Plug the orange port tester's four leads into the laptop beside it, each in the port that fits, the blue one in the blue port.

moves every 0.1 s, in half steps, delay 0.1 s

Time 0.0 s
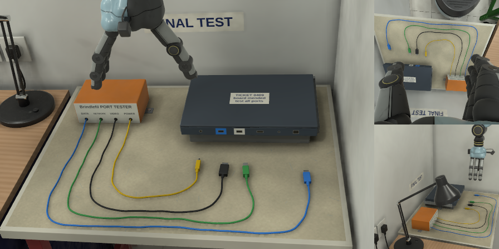C538 R463634467500600500401500511152t500408676i530590678m500590678r470590678e443482390

hold
Ri500503499r500503499
Ri500513494r500513494
Ri500520490r500520490
Ri500528483r500528483
Ri500522485r500522485
Ri500512491r500512491
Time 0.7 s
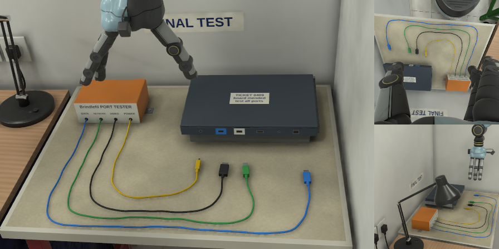C538 R463634467500600500401500511152t500407676i530618663m500590678r470618663e443482390

Ri500506494r500506494
hold
hold
R502504501t500504500m500497500
R504512501t500507500m500493500
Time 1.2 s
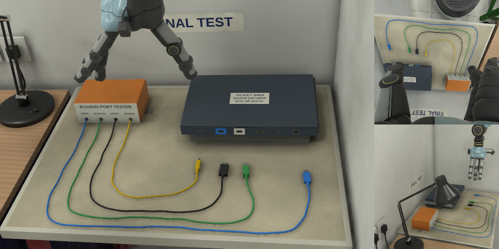C538 R463634467500600500401500511152t500408676i530619662m500589678r470619662e443482390

R510522501t500510500m500490500
R516532503t500510500m500490500
R518540502t500510499m500490499
R518544504t500508499m500490499
R518542504t500507500m500489500
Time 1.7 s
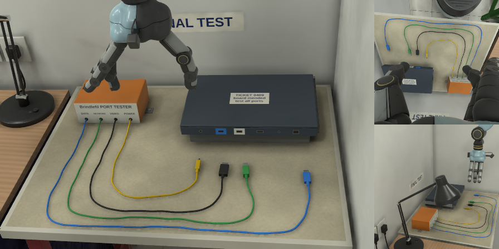C538 R467643468499600499401499511127t500423676i530619662m500573678r470619662e447486394

R518542504t500506500m500489500
R518542502501502498500t500507500m500489500
R516542501t500507500m500489500
R516540503t500508500m500489500
R518542504t500508499m500489500
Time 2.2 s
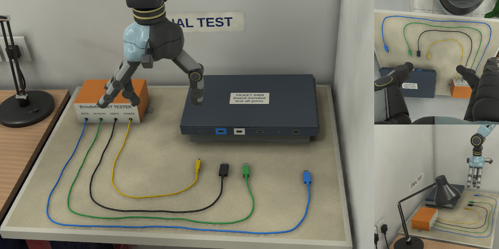C538 R471653468500600500401500511101t500432676i530619662m500557678r470619662e453493400

R520542505t500509499m500488497
R518542504t500509500m500488492
R516542501t500509500m500488487
R515542501t500510500m500490485
R516544503t500509500m500490490
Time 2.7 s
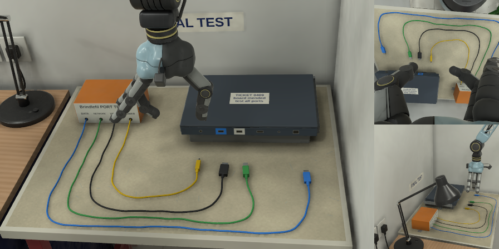C538 R476665469500600500401500512067t500446676i530619662m500535663r470619662e458500405

R514542503t500510496m500491495
R514542503500502500500t500510491m500496499
R514542503t500511486m500497499
R514544503t500511485m500498499
R512544502t500510490m500498500
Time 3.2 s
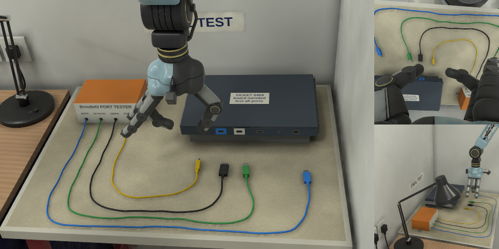C538 R479675470500600500401500513045t500461663i530619662m500529660r470619662e462509410

R510544501t500509495
R510544501t500499504i500505496m500496499r500505496
R508546501t500502503i500502498m500486495r500502498
R508544501t500497500i500505495m500501500r500505495
R506544502t500501497m500504501
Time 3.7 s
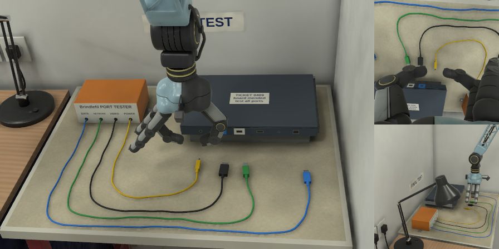C538 R481687470500600499401500512030t500467660i530619662m500520658r470619662e466517415

R506544502t500503498
R503546499i500503497m500503501r500503497
R501546498
R498544499i500506495r500506495
R499538502
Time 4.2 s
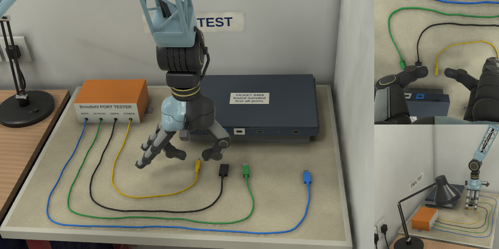C538 R482698470500600500401500513035t500470658i530618663m500527660r470618663e468526420

R499530502
R502520501
R501512498
hold
hold
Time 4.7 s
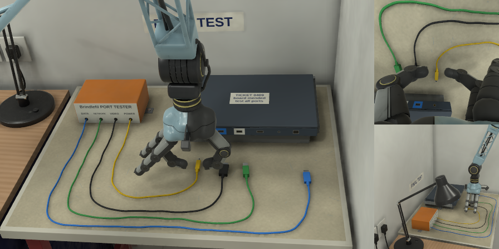C538 R482703471500600500401500513035t500470658i530625657m500527660r470625657e469530422

R498500499
R499504502t500504500m500496500
R500510506500502500500t500505500m500495500
R500516513m500495500
R498522518t500504500m500496500
R498526518501500498500
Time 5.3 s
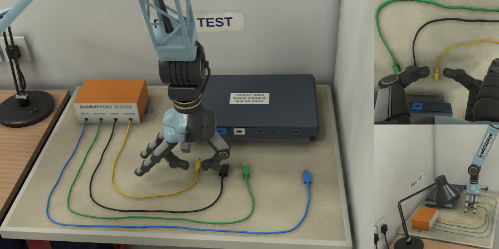C538 R482705472500600500401500513026t500474658i530625657m500523660r470625657e469533424

R497528516t500500499m500500501
R498526512t500500499i500499501m500497499r500499501
R500524506i500500499m500499500r500500499
R499518502
R500512500t500502499i500499500m500497499r500499500
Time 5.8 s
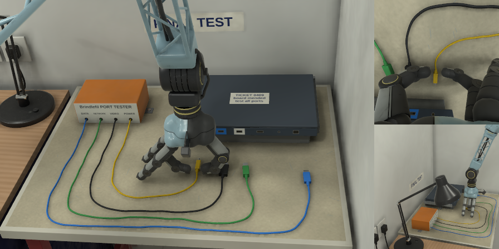C538 R482712475500600500401500514022t500475657i530623659m500520660r470623659e468538428

Rt500503499i500498502m500495498r500498502
Rt500504499i500495504m500493497r500495504
Rt500504499i500492506m500494497r500492506
Rt500504499i500490507m500495498r500490507
Ri500492506m500496499r500492506
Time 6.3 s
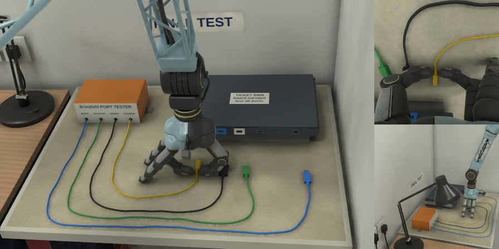C538 R481713475499600500401499513011t500479656i530619662m500513657r470618662e469539427

Rt500503500i500492506m500497500r500492506
R504504499t500503500i500492506m500497500r500492506
Rt500504500m500497500
Rm500497500
Rt500504499i500492506m500497500r500492506
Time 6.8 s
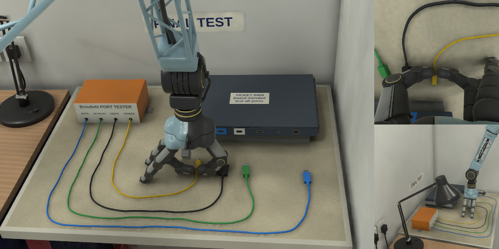C538 R481712476499600500401498513002t500484656i530616664m500509656r470616664e470539426

Rm500497500
Rt500504499m500496499
hold
Rt500505499m500495499
Ri500493505m500495498
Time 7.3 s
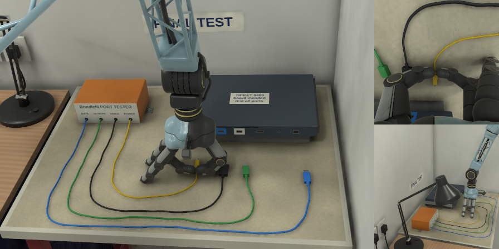C538 R481712476498600500401498513000t500485657i530615665m500508658r470615666e471539426

Rt500505498
Rm500494497
Rm500494498
R504500499t500509495i500495503m500488494r500496503
R504492499t500514491i500496503m500480487
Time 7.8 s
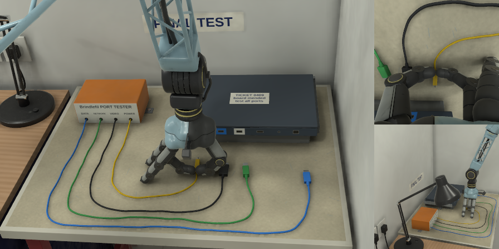C538 R481712476498600500401498513000t500486658i530614666m500508659r470614666e471539426

R504478499496500494500t500517489i500495503m500476483r500495503
R502462501493500496500t500517489i500494504r500496503
R499452508494500498500t500515491m500477484r500497502
R503452516494502500500t500512493i500492505m500481488r500494503
R507462523494500500500t500509495i500492505m500486491r500496503
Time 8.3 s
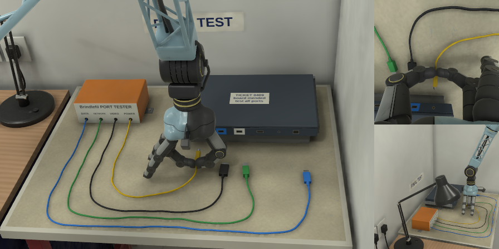C538 R482705476500600497401500513000t500488657i530608670m500508660r470609670e467533425

R507476534494500500500t500508496i500495503m500487493r500496502
R503488533496500501500r500496502
R504496527r500498501
R504500514m500487492r500497501
R502500507
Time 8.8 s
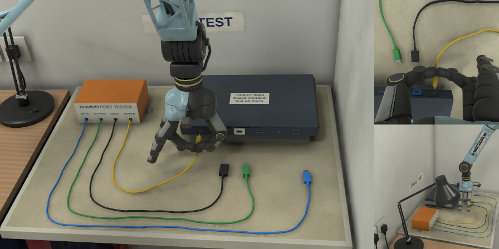C538 R483700483500600493401500514000t500488658i530601674m500508660r470602673e467534427

hold
Rr500496502
hold
hold
R500498506491496501500
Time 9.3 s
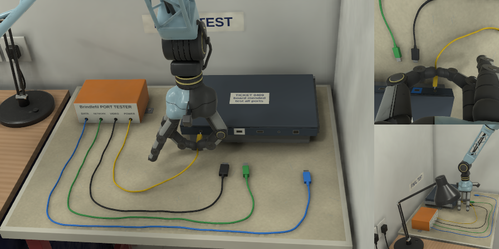C538 R484700484500600493401501514000t500488658i530601674m500508660r470597676e467534427

R500498513484494503500
R500500517488496504500t500509495m500485491r500499500
R500502513495498502500m500486492
R503500510r500498500
R501502509
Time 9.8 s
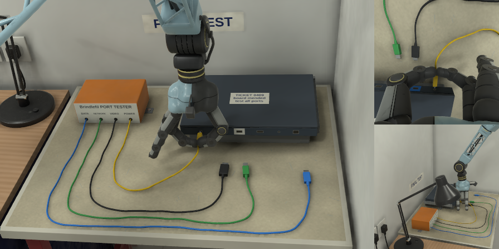C538 R484700486498599486401499511000t500488658i530601674m500508661r470595676e467539429

R501502511
R501500511
R501498509
Rt500510494m500485490
Rt500511493m500482488
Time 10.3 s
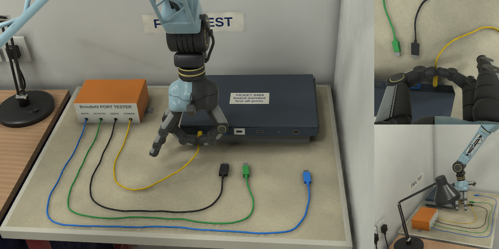C538 R484700488498599486401499511000t500488658i530601674m500508661r470594676e467540430

Rt500513492m500480486
Rt500515490m500477484
R500498506t500517488m500474480
R501500511t500518488m500472479
R501500515
R500500517
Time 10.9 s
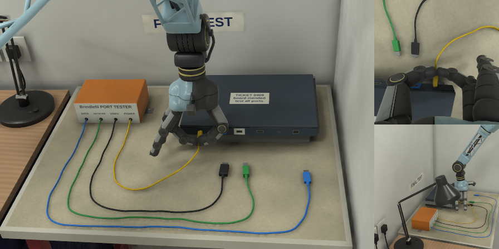C538 R484700489498599486401499511000t500488659i530601674m500508661r470594676e467541430

R500498517t500518487
R500500517
R500500517
hold
hold
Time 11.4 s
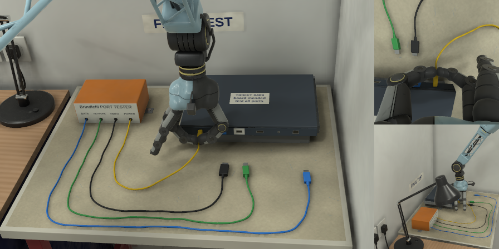C538 R484701490498599486401499511000t500489659i530601674m500508661r470594676e467541431

hold
hold
R501498509
R501496504
R502500507
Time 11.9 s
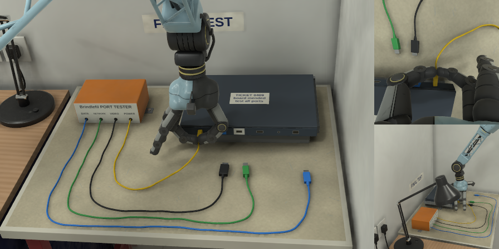C538 R484700490498599486401499511000t500488659i530601674m500508661r470594676e467541431

R501502511
R502500513
R500498517
R502498520
hold
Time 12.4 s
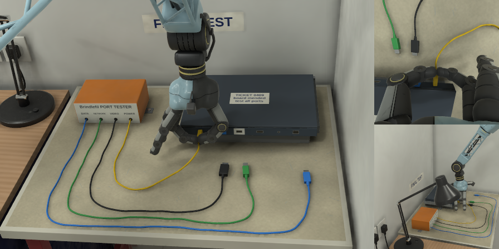C538 R484700490498599485401499511000t500488659i530601674m500509661r470594676e467541431

R502500520
hold
hold
hold
hold
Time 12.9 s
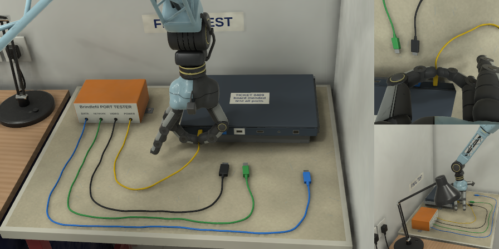C538 R485700490498599486401499511000t500488659i530601674m500509661r470594676e467542431

hold
R499500508
R500500500
R499500496
R498502495
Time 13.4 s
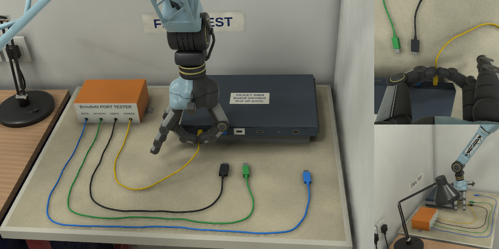C538 R484700490498599487401499511000t500488659i530601674m500508661r470594676e467541431

hold
hold
Rt500516489i500503498m500474481r500503499
Rt500505495i500511493m500488490r500515493
Rt500493500i500517488m500506497r500518490
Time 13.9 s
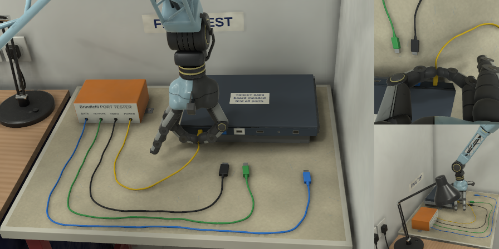C538 R484700490498599486401499511000t500488659i530605672m500508661r470599674e467541430

R499500496t500489499i500514490m500512499r500521487
Rt500488500i500512491m500514500r500516489
Rt500492500i500509492m500510501r500513490
Rt500497500m500503500
Ri500503497
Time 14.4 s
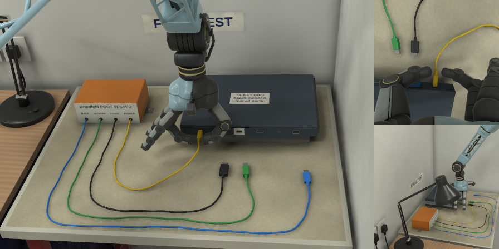C538 R484700490498599486401499511021t500477658i530623658m500521660r470623658e467541430

hold
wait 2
R501482498
R509466492
R533460473503500499500
R560472449504498499500
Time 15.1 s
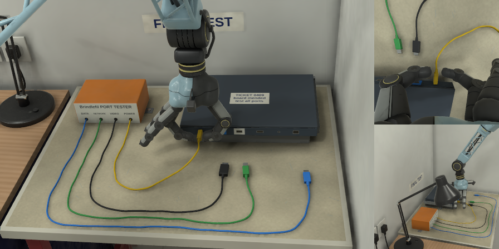C538 R486696489498599486401500510021t500477658i530624657m500521660r470624657e467536428

R577484436508496501500
R583496431509496499500
R580506432509496499500
R575518437509496499500
R557540450511496499500
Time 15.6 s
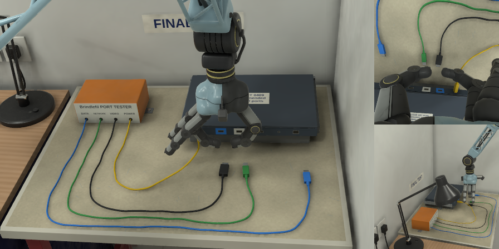C538 R504694473499600493400500507021t500477658i530624657m500521660r470625657e479532413

R534558469509496499500
R511556487507496498500
R503540497505498498500
R501520498
hold
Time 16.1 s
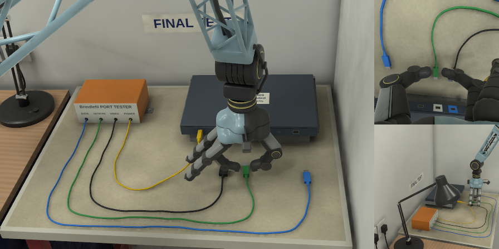C538 R511705467500600500400500505021t500477658i530624657m500521660r470625657e485539410

hold
hold
hold
R499508502500498500500
R499516504
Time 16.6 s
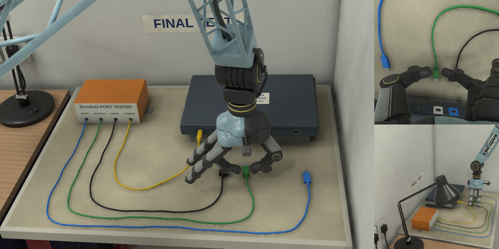C538 R511706467500600500400500504021t500477658i530624657m500521660r470625657e485540411

R499528504501498503500
R499532504502498501500
R499528502
R499520502
hold
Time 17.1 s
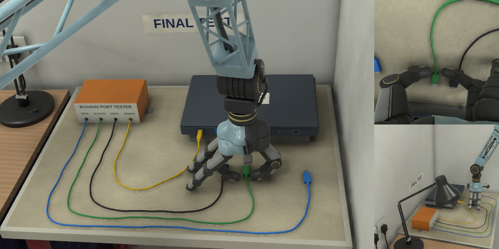C538 R510713468500600500400500503021t500477658i530624657m500521660r470625657e486545412

hold
Rt500502500m500499500
R498502499t500505500m500496500
hold
Rm500496501
Rt500503501m500496501
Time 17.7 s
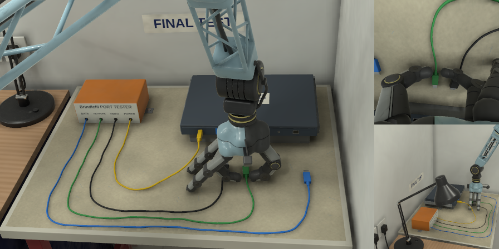C538 R511713468500600500400500503013t500481657i530624657m500517659r470625657e486545412

Rt500503501m500496501
Rt500503500m500495500
Rt500504500m500495500
Rt500504500m500495500
Rt500504500m500495500
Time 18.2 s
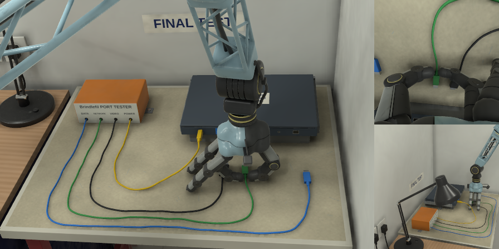C538 R511713468500600501400500503004t500484658i530624657m500512660r470625657e486545412

Rt500499500m500499500
Rt500501499i500499501m500497499r500499500
Rt500503498i500495505m500494497r500496503
Rt500505497i500493506m500492496r500493506
Rt500505498i500493506r500492506
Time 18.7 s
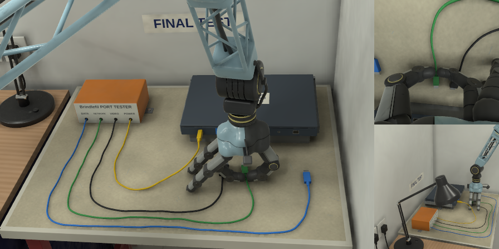C538 R511713468500600500400500503001t500485657i530623659m500510659r470622659e486545412

Rt500504498i500492506m500494497r500492506
Rt500503499i500492506m500496498r500492506
Rr500492506
Ri500492506
hold
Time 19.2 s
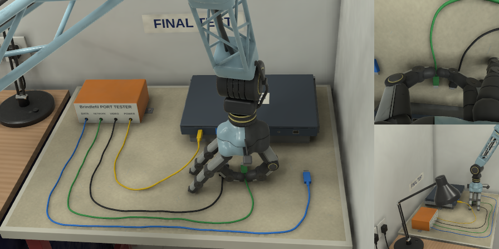C538 R510713468499600500400499503000t500486658i530618662m500509660r470618663e487546411

R503494499i500493505r500493505
R503480499501502498500i500495503r500495503
R515464501501504498500i500498501r500498501
R535450504502506501500i500502499r500502498
R557450507504506501500i500503498r500504498
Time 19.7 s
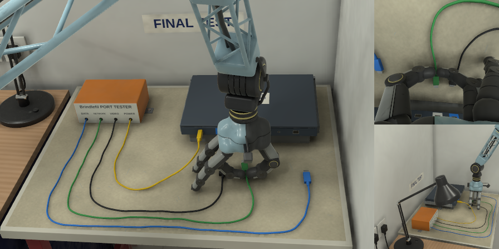C538 R512708468499600501400499505000t500486657i530613666m500509659r470613666e487542408

R576466505503506503500t500503499m500496498
R584482508503508503500m500495498
R587490511503508503500t500504498i500499500m500494497r500498501
R583494512503506503500i500499501m500493497r500499501
R574494517503506503500t500505498i500498501m500492496r500498501
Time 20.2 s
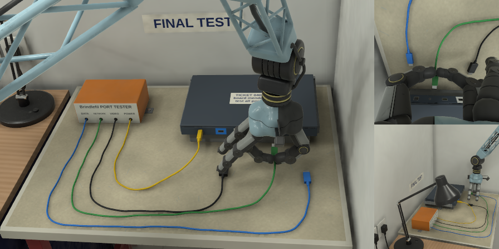C538 R531701470496600504401496511000t500487658i530615664m500508659r470615665e495548400

R554496523t500505497i500498502m500491495r500497502
R529496527t500506497r500499501
R510498520t500507496i500498502m500490494r500498501
R501500511
R499500502501500498500t500507496i500497501m500488493r500499500
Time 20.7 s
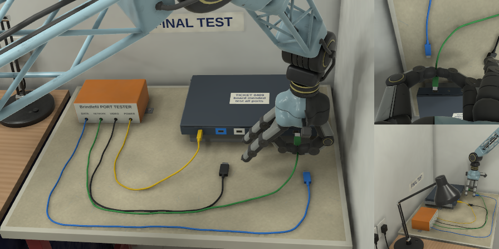C538 R541701476495600505401494513000t500487658i530612667m500508660r470612667e497554400

Rt500508496i500498501r500498501
Rt500508495i500498501m500487492r500497502
R500500500498500499500t500509495i500498501m500486491
R499500502490500499500i500497502m500485491r500497502
R499500504480498495500
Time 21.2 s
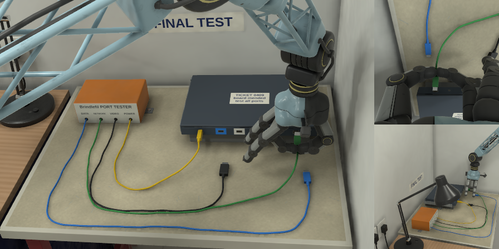C538 R541701475496600504401495513000t500488658i530609669m500508660r470609668e496554402

R497498508477498494500t500510494i500498501m500484490r500497502
R498498506477498494500t500511494i500498501m500483489
R499496504484500497500
R499498502492500497500t500512493i500498501m500481488r500497501
hold
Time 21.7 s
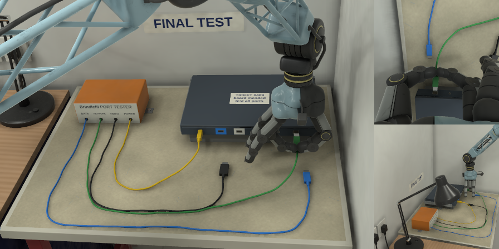C538 R541700476499599488401501512000t500488658i530606670m500508660r470606671e490557412

Rt500513492i500497502m500479486r500497501
hold
R501500503497500501500t500514491i500497502m500478485r500498502
R501500509496500501500
R500502513t500515490i500497501m500476483r500497502
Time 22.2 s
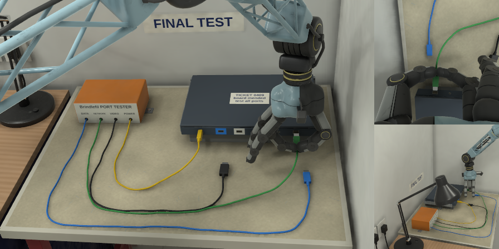C538 R541700477499599486401501512000t500488658i530602673m500508661r470603672e490559413

R500502513497500501500
R501500509t500516489i500497501m500475482r500497501
R501502511
R501502511i500498502m500474481r500498501
R500500513
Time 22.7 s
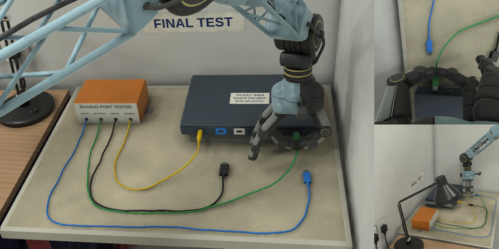C538 R541701480498599485401500512000t500489658i530599674m500508661r470599674e489562415

R501496509t500517488i500497502m500473480r500497501
hold
R501498504
hold
Rt500518488i500498500m500472479r500499501
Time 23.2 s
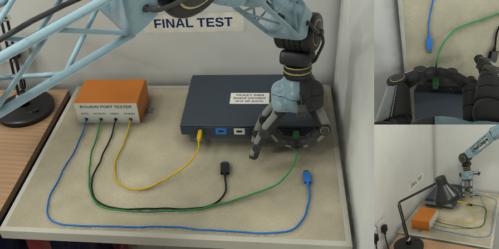C538 R542701481498599485401500512000t500489658i530596676m500508661r470595675e489563416

hold
R500496506
R500496513
R500496517
R502496520
R501494522
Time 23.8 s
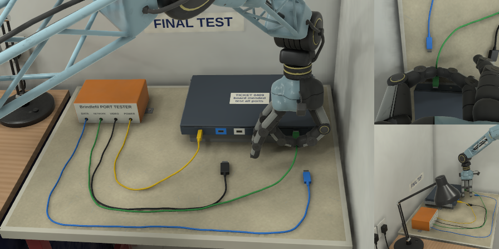C538 R542700482498599484401500512000t500489659i530594676m500508661r470595676e488564417

R500496519
R500496517503500499500
hold
hold
R500498506
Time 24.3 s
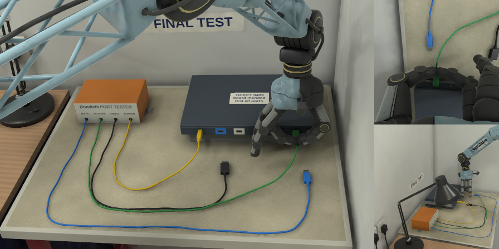C538 R542700482498599485401500512000t500489659i530594676m500508661r470594676e488564417

R498498499
R499496496
R500496494
R499498496
hold
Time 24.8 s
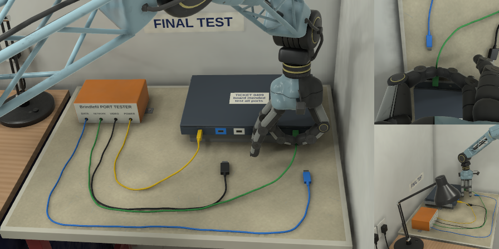C538 R541700482499599485401500512000t500489659i530594676m500508661r470594677e488563416

R500500494
R502498494
hold
R500500494t500515489i500503499m500474481r500503498
R499500496t500505494i500512494m500489490r500511494
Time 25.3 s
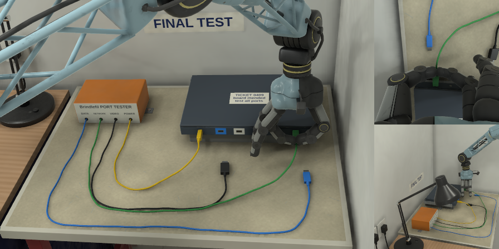C538 R541700482499599485401500512000t500489659i530596675m500508661r470595676e488563416

Rt500492500i500522488m500506497r500518490
Rt500488499i500521487m500512499r500518490
Rt500487500i500516489m500514500r500517488
Rt500492500i500511491m500510501r500514490
R498500499t500497500m500503501r500510492
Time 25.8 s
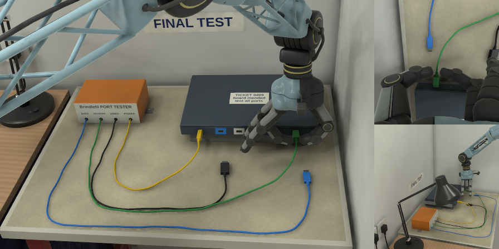C538 R542700482499599485401500512020t500477658i530620660m500521660r470619661e489562416

hold
Rr500501499
Rr500504497
hold
Rr500502498
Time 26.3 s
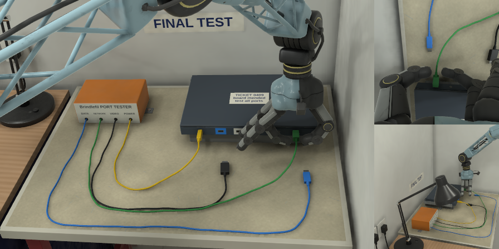C538 R542700482499599485401500512021t500477658i530624657m500521660r470624657e489562416

hold
R500496500
R498484499
R488468498
R457464489502498501500
R426470481504498499500
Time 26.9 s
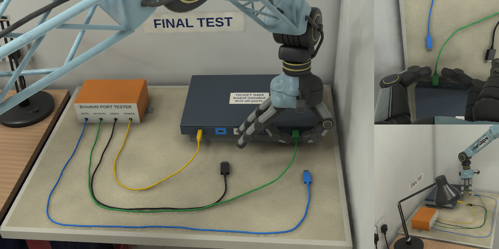C538 R540696481499599486401500512021t500477658i530624657m500521660r470625657e488556415

R405484474506498500500
R399492474506498500500
R399500474508496501500
R399502474508496501500
R402508472508496501500
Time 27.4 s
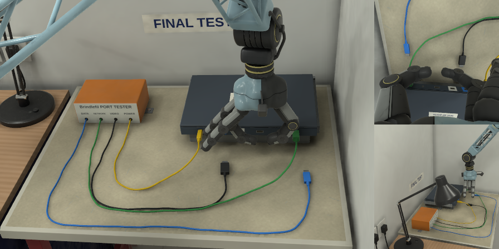C538 R516693475500600492400501509021t500477658i530624657m500520660r470625657e481536413

R407518476508496503500
R430540482508496503500
R460556488508496501500
R483556494
R494540498504498501500
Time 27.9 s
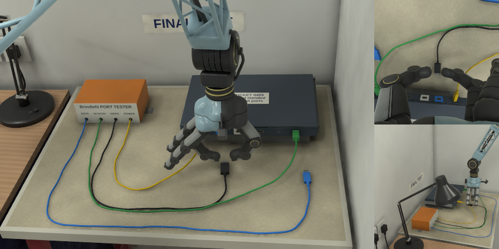C538 R499702471500600499400500506021t500477658i530624657m500520660r470625657e478535416

R500518500
hold
hold
R499500502
hold
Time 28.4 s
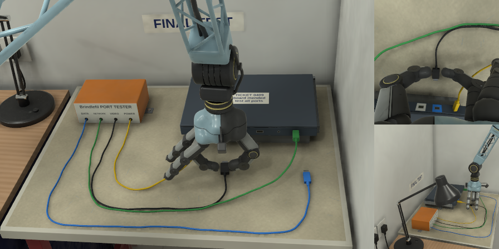C538 R498706471500600500400500505021t500477658i530624657m500520660r470625657e479537416

R500504500
R498512499
R497522501
R499532502
R499532502501500498500
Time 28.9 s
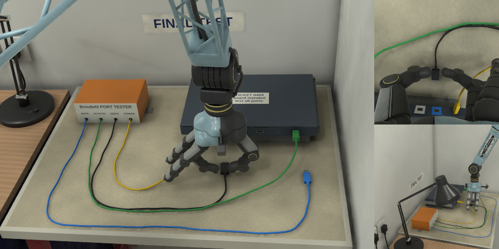C538 R498709471500600500400500506021t500477658i530624657m500520660r470625657e480540417

R500524500
R500512500
hold
hold
Rt500502500m500499500
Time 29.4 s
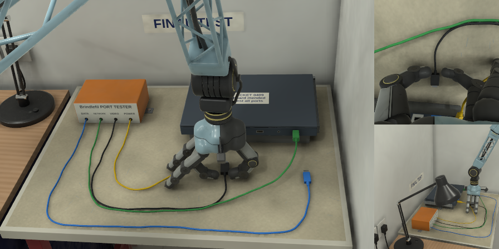C538 R498713471500600500400500506020t500477658i530624657m500520660r470625657e479542419

Rt500505500m500495500
hold
Rt500504500
Rt500503500m500496500
Rt500503500m500496500
Rt500503500m500496500
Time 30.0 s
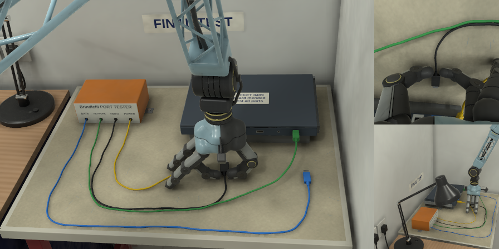C538 R498713471500600500400500506009t500482658i530624657m500514659r470625657e479542419

Rt500504500m500496501
Rt500504500m500496501
Rt500504500m500496500
Rt500504500m500496500
R500504500t500504500m500496500
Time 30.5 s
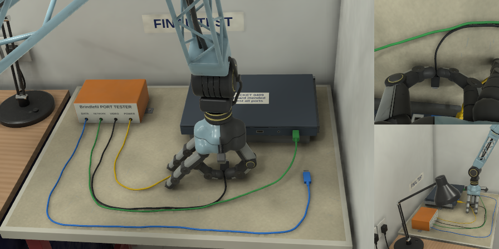C538 R498713471500600500400500506000t500486658i530624657m500510660r470625657e479542419

Rt500500499m500498499r500499501
Rt500502498i500496504m500495497r500495504
Ri500494505m500494497r500493506
Rt500503499i500493506r500493506
Ri500492506m500495498r500492506
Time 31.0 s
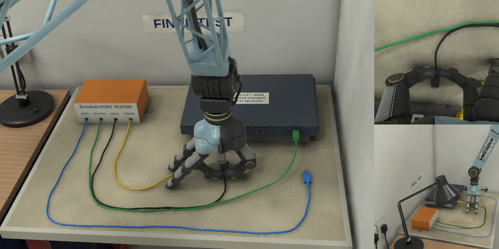C538 R498713471500600500400500506000t500487657i530621660m500509659r470621660e480542418

hold
Ri500492506r500492506
Ri500492506r500492506
R503494499
R503478499501502498500i500494504r500495504
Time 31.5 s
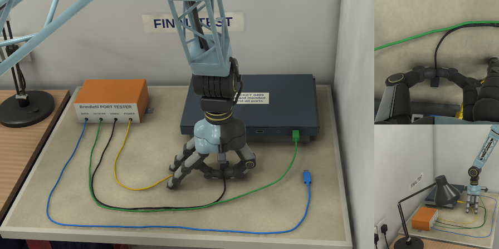C538 R498713471499600500400499505000t500487658i530619662m500509660r470618662e481542417

R509452499503504497500i500497502r500498502
R516424501505506498500i500501499r500501499
R538422507506506500500
R568448513506506502500i500501500
R587482517506506502500r500499500
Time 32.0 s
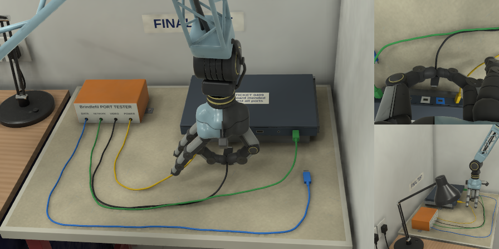C538 R506698473500600505400500510000t500487658i530615664m500509660r470615665e482533409

R585502523504506501500i500499501
R563512526504504501500r500499501
R534518524
R513516517i500499500
R502506511
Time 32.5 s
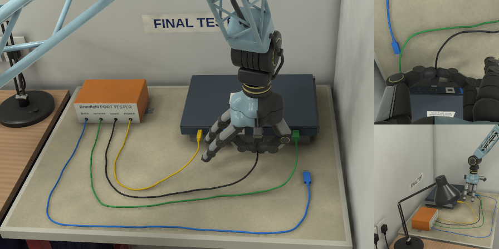C538 R519700478498600507401498513000t500487658i530614666m500509660r470614665e489542406

hold
hold
hold
R500502506507494498500
R502502511513488498500
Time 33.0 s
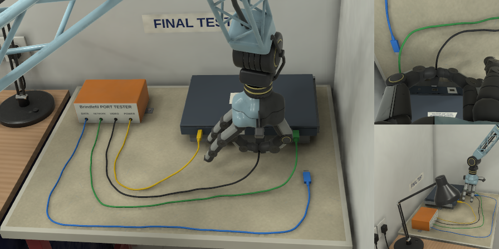C538 R519701479499600507401498512000t500487658i530613666m500509660r470614666e489542406

R502502511511490499500
R502502511i500500501
R500502513502498501500
R501502511
R503500510i500499500
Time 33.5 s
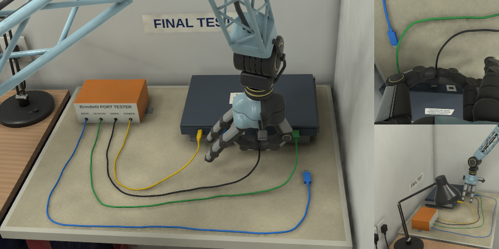C538 R520701482499599513400498506000t500487658i530614666m500509660r470614666e491544404

R500498513i500501499
Ri500501499
hold
Ri500501499r500501499
Rr500502499
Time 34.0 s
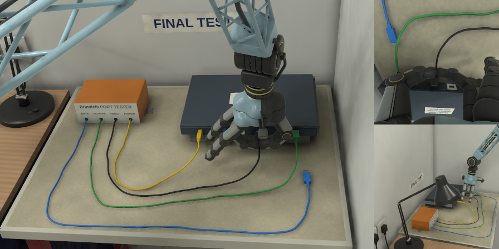C538 R520701483499599513400498506000t500487658i530614665m500509660r470614665e491545405

Ri500502499
R502496507i500502499r500502499
R501496511r500501499
R501494515i500501499r500502498
R501496515
R500494517t500504498m500494497r500499500
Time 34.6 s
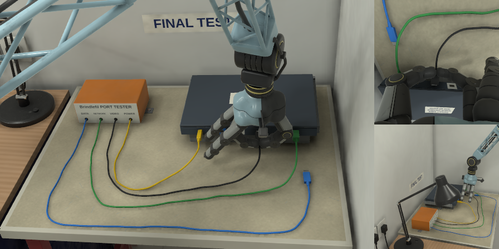C538 R520701484499599513400498506000t500487658i530617664m500509660r470617663e491545405

R499496516i500499501
R499498515t500505497i500498502m500493496r500497502
hold
Ri500499500m500491495r500498502
Rt500506497i500502498m500490495r500498502
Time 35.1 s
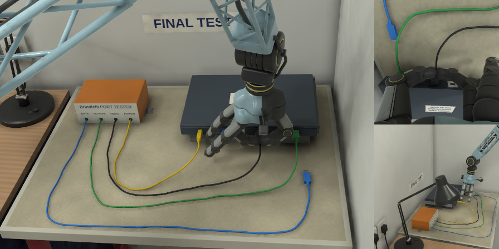C538 R520701485499599513400498507000t500487658i530616665m500509660r470615665e491545405

hold
Rt500507496i500504497m500489494r500497502
R498498506
R497498501t500508495i500503498m500487493r500497502
R497498497
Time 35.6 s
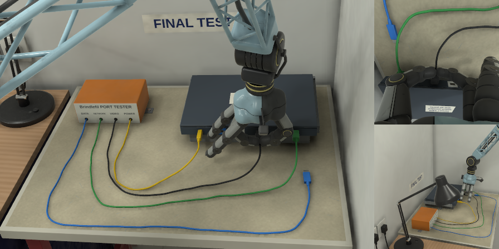C538 R520700485499599513400498506000t500487658i530615665m500508660r470611667e491545405

Rt500509494m500486491r500498501
R499498497t500510494i500499500m500485491r500498501
R499500497
Rt500511493i500498501m500484490r500498501
Rt500512493i500494504m500483489r500497502
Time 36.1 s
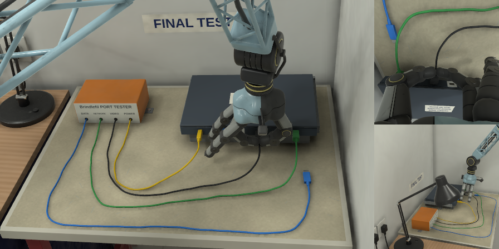C538 R520700485499599513400498506000t500487658i530614665m500508660r470608669e491545405

Ri500492505m500482489
Rt500510493i500495503m500485490r500500501
Rt500502497i500505496m500496495r500508495
Rt500494499i500514490m500508499r500515489
Rt500491500i500516488m500513500r500516487
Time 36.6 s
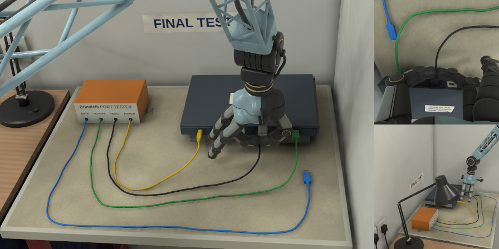C538 R520701485499599513400498506000t500486658i530611667m500508660r470611668e491545405

R501498498t500490500i500510492m500514501
Rt500494500i500505496m500508501
Rm500502500
hold
hold
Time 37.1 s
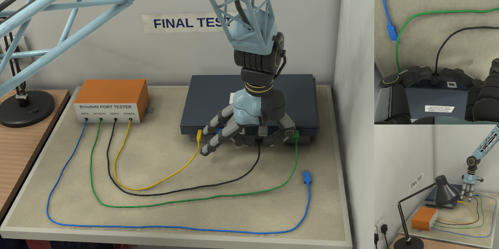C538 R520700484499599513400498506020t500477657i530625657m500521660r470625657e491544405

hold
R501482498
R507466492
R531460471496500501500
R555472445494500500500
R573484430492500499500
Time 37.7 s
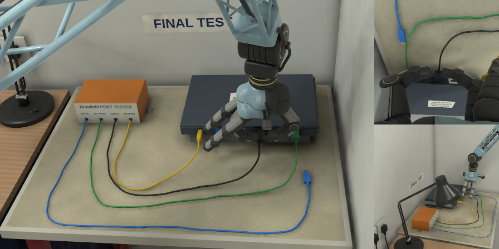C538 R526694479499599511400498506020t500477658i530625657m500521660r470625657e492540400

R575494424492502499500
R574506426491500501500
R572518432490500499500
R554540449490500499500
R529556470490500499500
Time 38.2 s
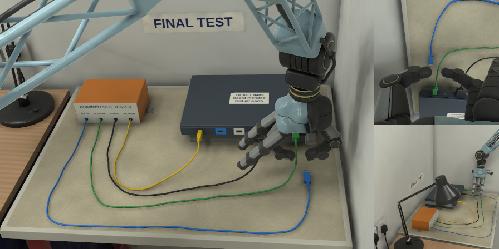C538 R543697461499600504400499507020t500477658i530625657m500521660r470625657e498545392

R512558489492500499500
R505542498494500498500
R500522500
hold
hold
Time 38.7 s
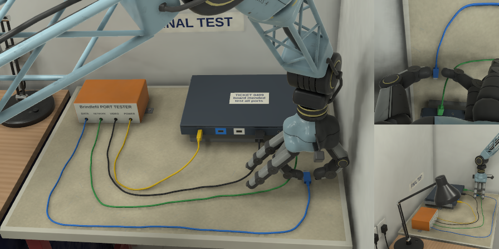C538 R545706460500600500400500507020t500477658i530625657m500521660r470625657e499552395

hold
R497506501
R497516501
R497528501
R500532500
R498528499
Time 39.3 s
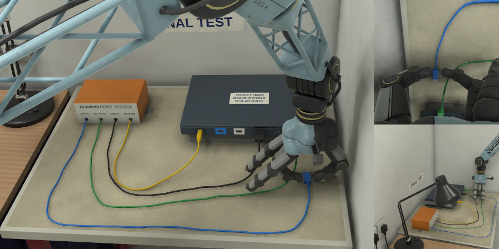C538 R545710460500600500400500507020t500477658i530625657m500521660r470625656e499556396

R500518500501500498500
R500510500
hold
Rr500499501
R498502499t500503500m500499500
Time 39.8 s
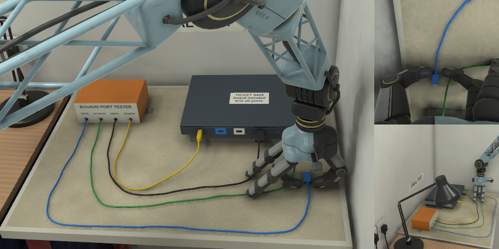C538 R545713460500600500400500507020t500477657i530625657m500520660r470626656e500558397

Rt500506500m500496500
Rt500505500
Rt500504500m500496500
Rt500503500m500496500
Rt500503500m500496500
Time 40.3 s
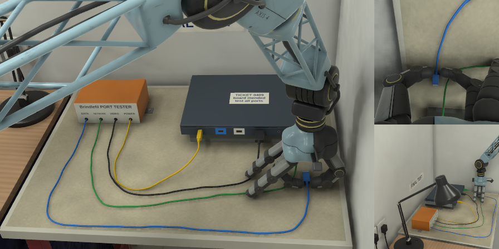C538 R544713460500600500400500507010t500483658i530625657m500516660r470625656e500558397

Rt500503500m500496500
Rt500503500m500496500
Rt500504500m500496500
Rt500504500m500496500
Rt500504500m500496500
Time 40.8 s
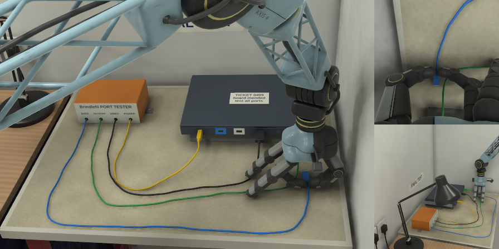C538 R544713460500600500400500507001t500487658i530625657m500511660r470625656e500558397

Rt500504500m500500501
Rt500501499m500497499r500498502
Rt500502498i500497503m500494497r500496504
Rt500502498i500494505r500494505
Ri500493506r500493506
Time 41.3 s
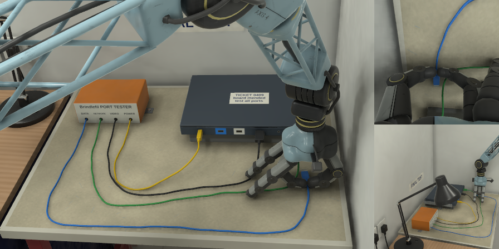C538 R544713460500600500400500507000t500488658i530621660m500510660r470624657e500558396

Ri500494505r500493506
Ri500494505r500493506
hold
Ri500496503r500492506
R503494499i500498501
R503480499i500499500
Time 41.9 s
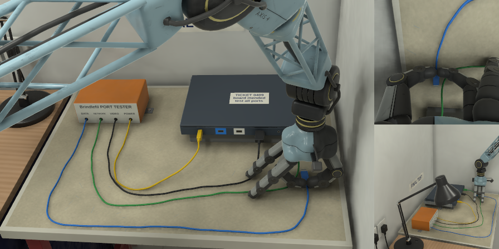C538 R544712460499600500400499507000t500488658i530617663m500509660r470621660e500558396

R502454501499502497500t500503498i500499500r500495504
R495426502496502499500i500498501m500494497r500497503
R480416510494502498500t500504498r500498502
R456426519494502500500i500498502m500493496r500498502
R433452528493504502500t500505498m500492496r500498502
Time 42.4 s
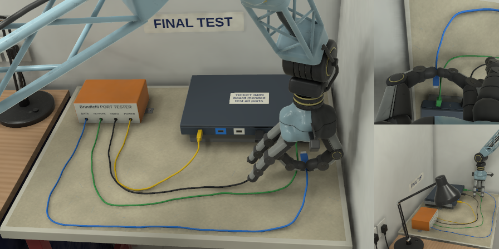C538 R539695462500600497400500509000t500488658i530615665m500509660r470615665e495544397

R421474534493504502500t500505497i500498502m500491495r500498501
R414494536493504502500
R411498537493502502500t500506496i500497502m500490494r500501499
R409500536493502502500t500507496m500489493r500498501
R409500536493502502500
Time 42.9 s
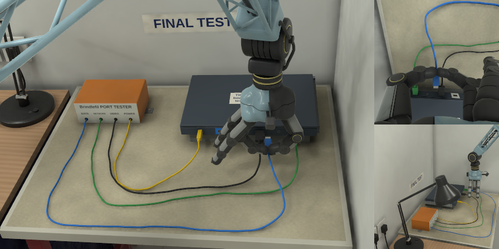C538 R517694471499600491401500511000t500488658i530611667m500509660r470613666e485537408

R409500536493502502500t500508496i500498501m500487493r500496503
R411502537496502501500
R420508536496502501500t500509495i500498501m500486491r500497502
R431518535t500510494i500498501m500485490
R454526531
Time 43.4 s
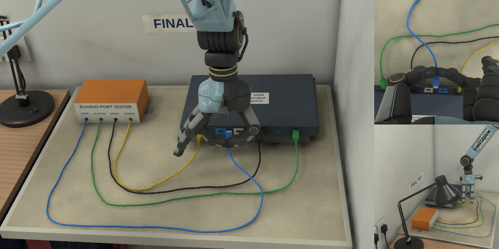C538 R498695479498599488401500513000t500488658i530609669m500509660r470609669e475536420

R478528520i500498502m500483489r500498501
R496522511t500511493i500498502r500498501
Ri500497502m500482488r500497502
R500504500502500501500
Rt500512492i500499500m500480487r500497502
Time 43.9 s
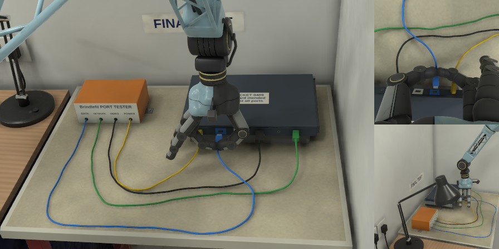C538 R496700482498599488401500513000t500489658i530605671m500509660r470606671e474540423

Rt500513492i500498501
Ri500497501m500479486r500497501
R501500504
R503498510499500502500t500514491i500497501m500478485r500498501
R505498516497500503500i500498501m500477484r500498501
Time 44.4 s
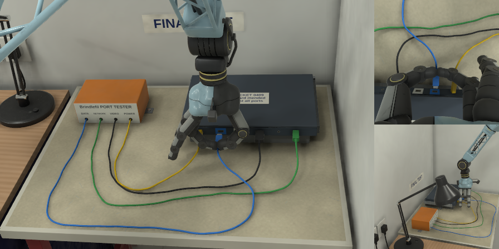C538 R496700483497599488401499513000t500489658i530602673m500509661r470602673e475540423

R506500515t500515490i500498501m500476483
R502502511
R501502509t500516489i500498501m500475482r500498501
R501502511i500497502m500474481r500497502
R501500511
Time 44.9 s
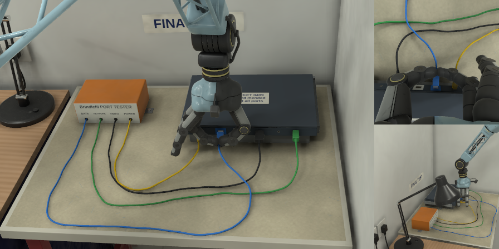C538 R497700486496599486401498513000t500489658i530599674m500509661r470599674e475543424

R501498511
hold
Rt500517488i500498501m500473480r500498501
hold
R500496506
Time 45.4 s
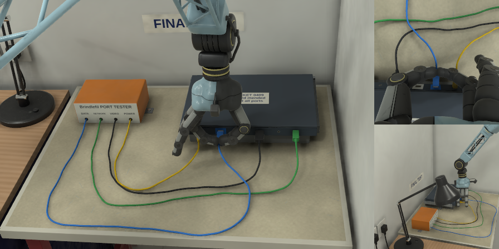C538 R497700487496599486401498513000t500489658i530596676m500509661r470597676e475544424

hold
R501496509
R502496513
R502496518i500498500r500498500
R502496520
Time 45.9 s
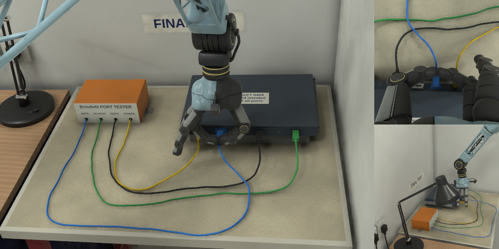C538 R497700488496599486401498513000t500489658i530595676m500509661r470595676e475544425

R500496517
R500496517
R500496517
hold
hold
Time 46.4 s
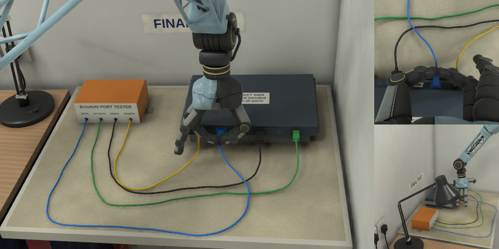C538 R497700488496599486401498513000t500489658i530594676m500509661r470593676e475545425

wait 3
R499494508
R499494502
R498496499
R499496497
hold
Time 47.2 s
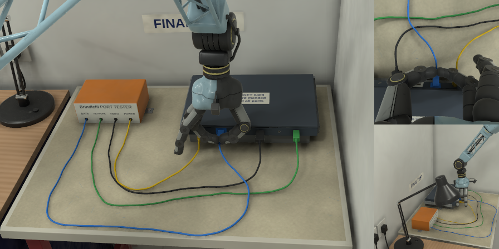C538 R497700488497599487401498513000t500489658i530594676m500509661r470593676e475544425

hold
hold
Rt500515489i500504499m500475482r500502499
Rt500505495i500515493m500489491r500513494
Rt500492500i500524486m500505497r500524486
Rt500488499i500519488m500512499r500526484
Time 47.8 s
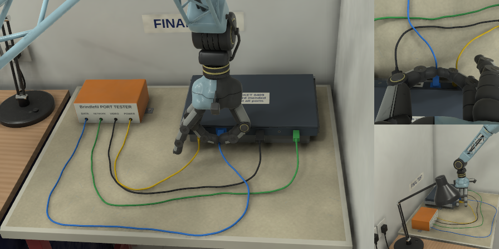C538 R497700488497599487401498513000t500488658i530603672m500509661r470600674e475544425

Rt500487500i500516489m500513500r500520486
Rt500492500i500510492r500511491
R498500499t500497500m500503501
hold
Rr500501499
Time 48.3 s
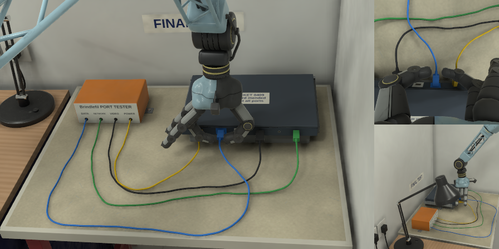C538 R497699488497599487401498513021t500477657i530624658m500521660r470625657e475544425

hold
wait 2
R500482500t500498501m500502500
R501460496t500495500m500505500
R509434480503500499500t500492500m500509500
R515422457504500499500t500489501m500511500
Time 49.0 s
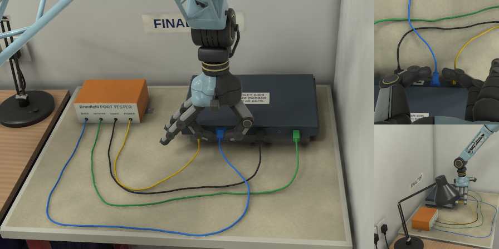C538 R497695487497599487401498513026t500474658i530624657m500524660r470625656e474538422

R524422436507500498500t500489501m500510501
R529432423509500499500
R532444414507500498500t500496501
R533450410506500500500t500498501
R531456416506500500500
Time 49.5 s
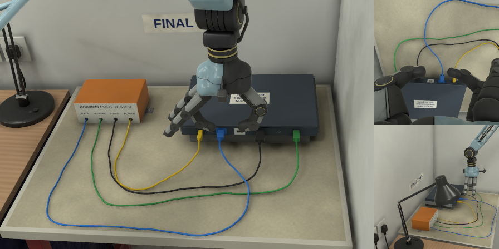C538 R504677470499600494401500513049t500463659i530624657m500535661r470625656e476518404

R528462425507500498500
R521472444507500498500
R513480462506500500500
R508490482
hold
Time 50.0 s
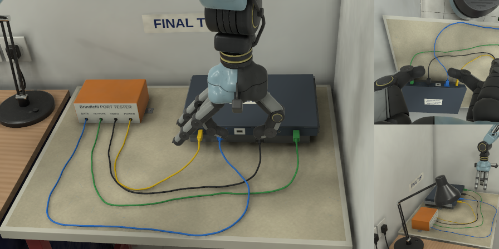C538 R509670455500600500401500512050t500462659i530624657m500535661r470625656e477509391

R499500502500500500500
hold
hold
hold
hold
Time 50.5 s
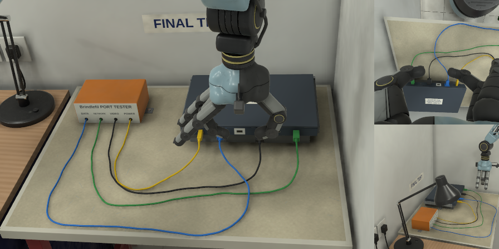C538 R509670455500600500401500513050t500462659i530624657m500535661r470625656e477509391

hold
hold
hold
hold
hold
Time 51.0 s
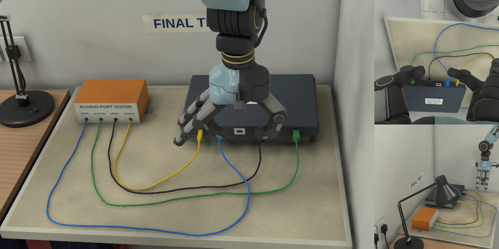C538 R509670455500600500401500513050t500462659i530624657m500535661r470625656e477509391

hold
hold
hold
hold
hold
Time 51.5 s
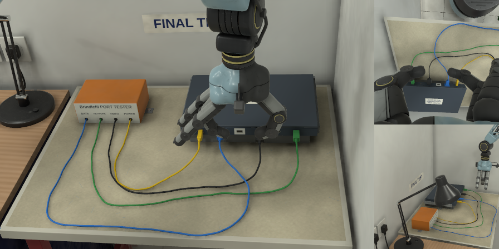C538 R509670455500600500401500513050t500462659i530624657m500535661r470625656e477509391

done
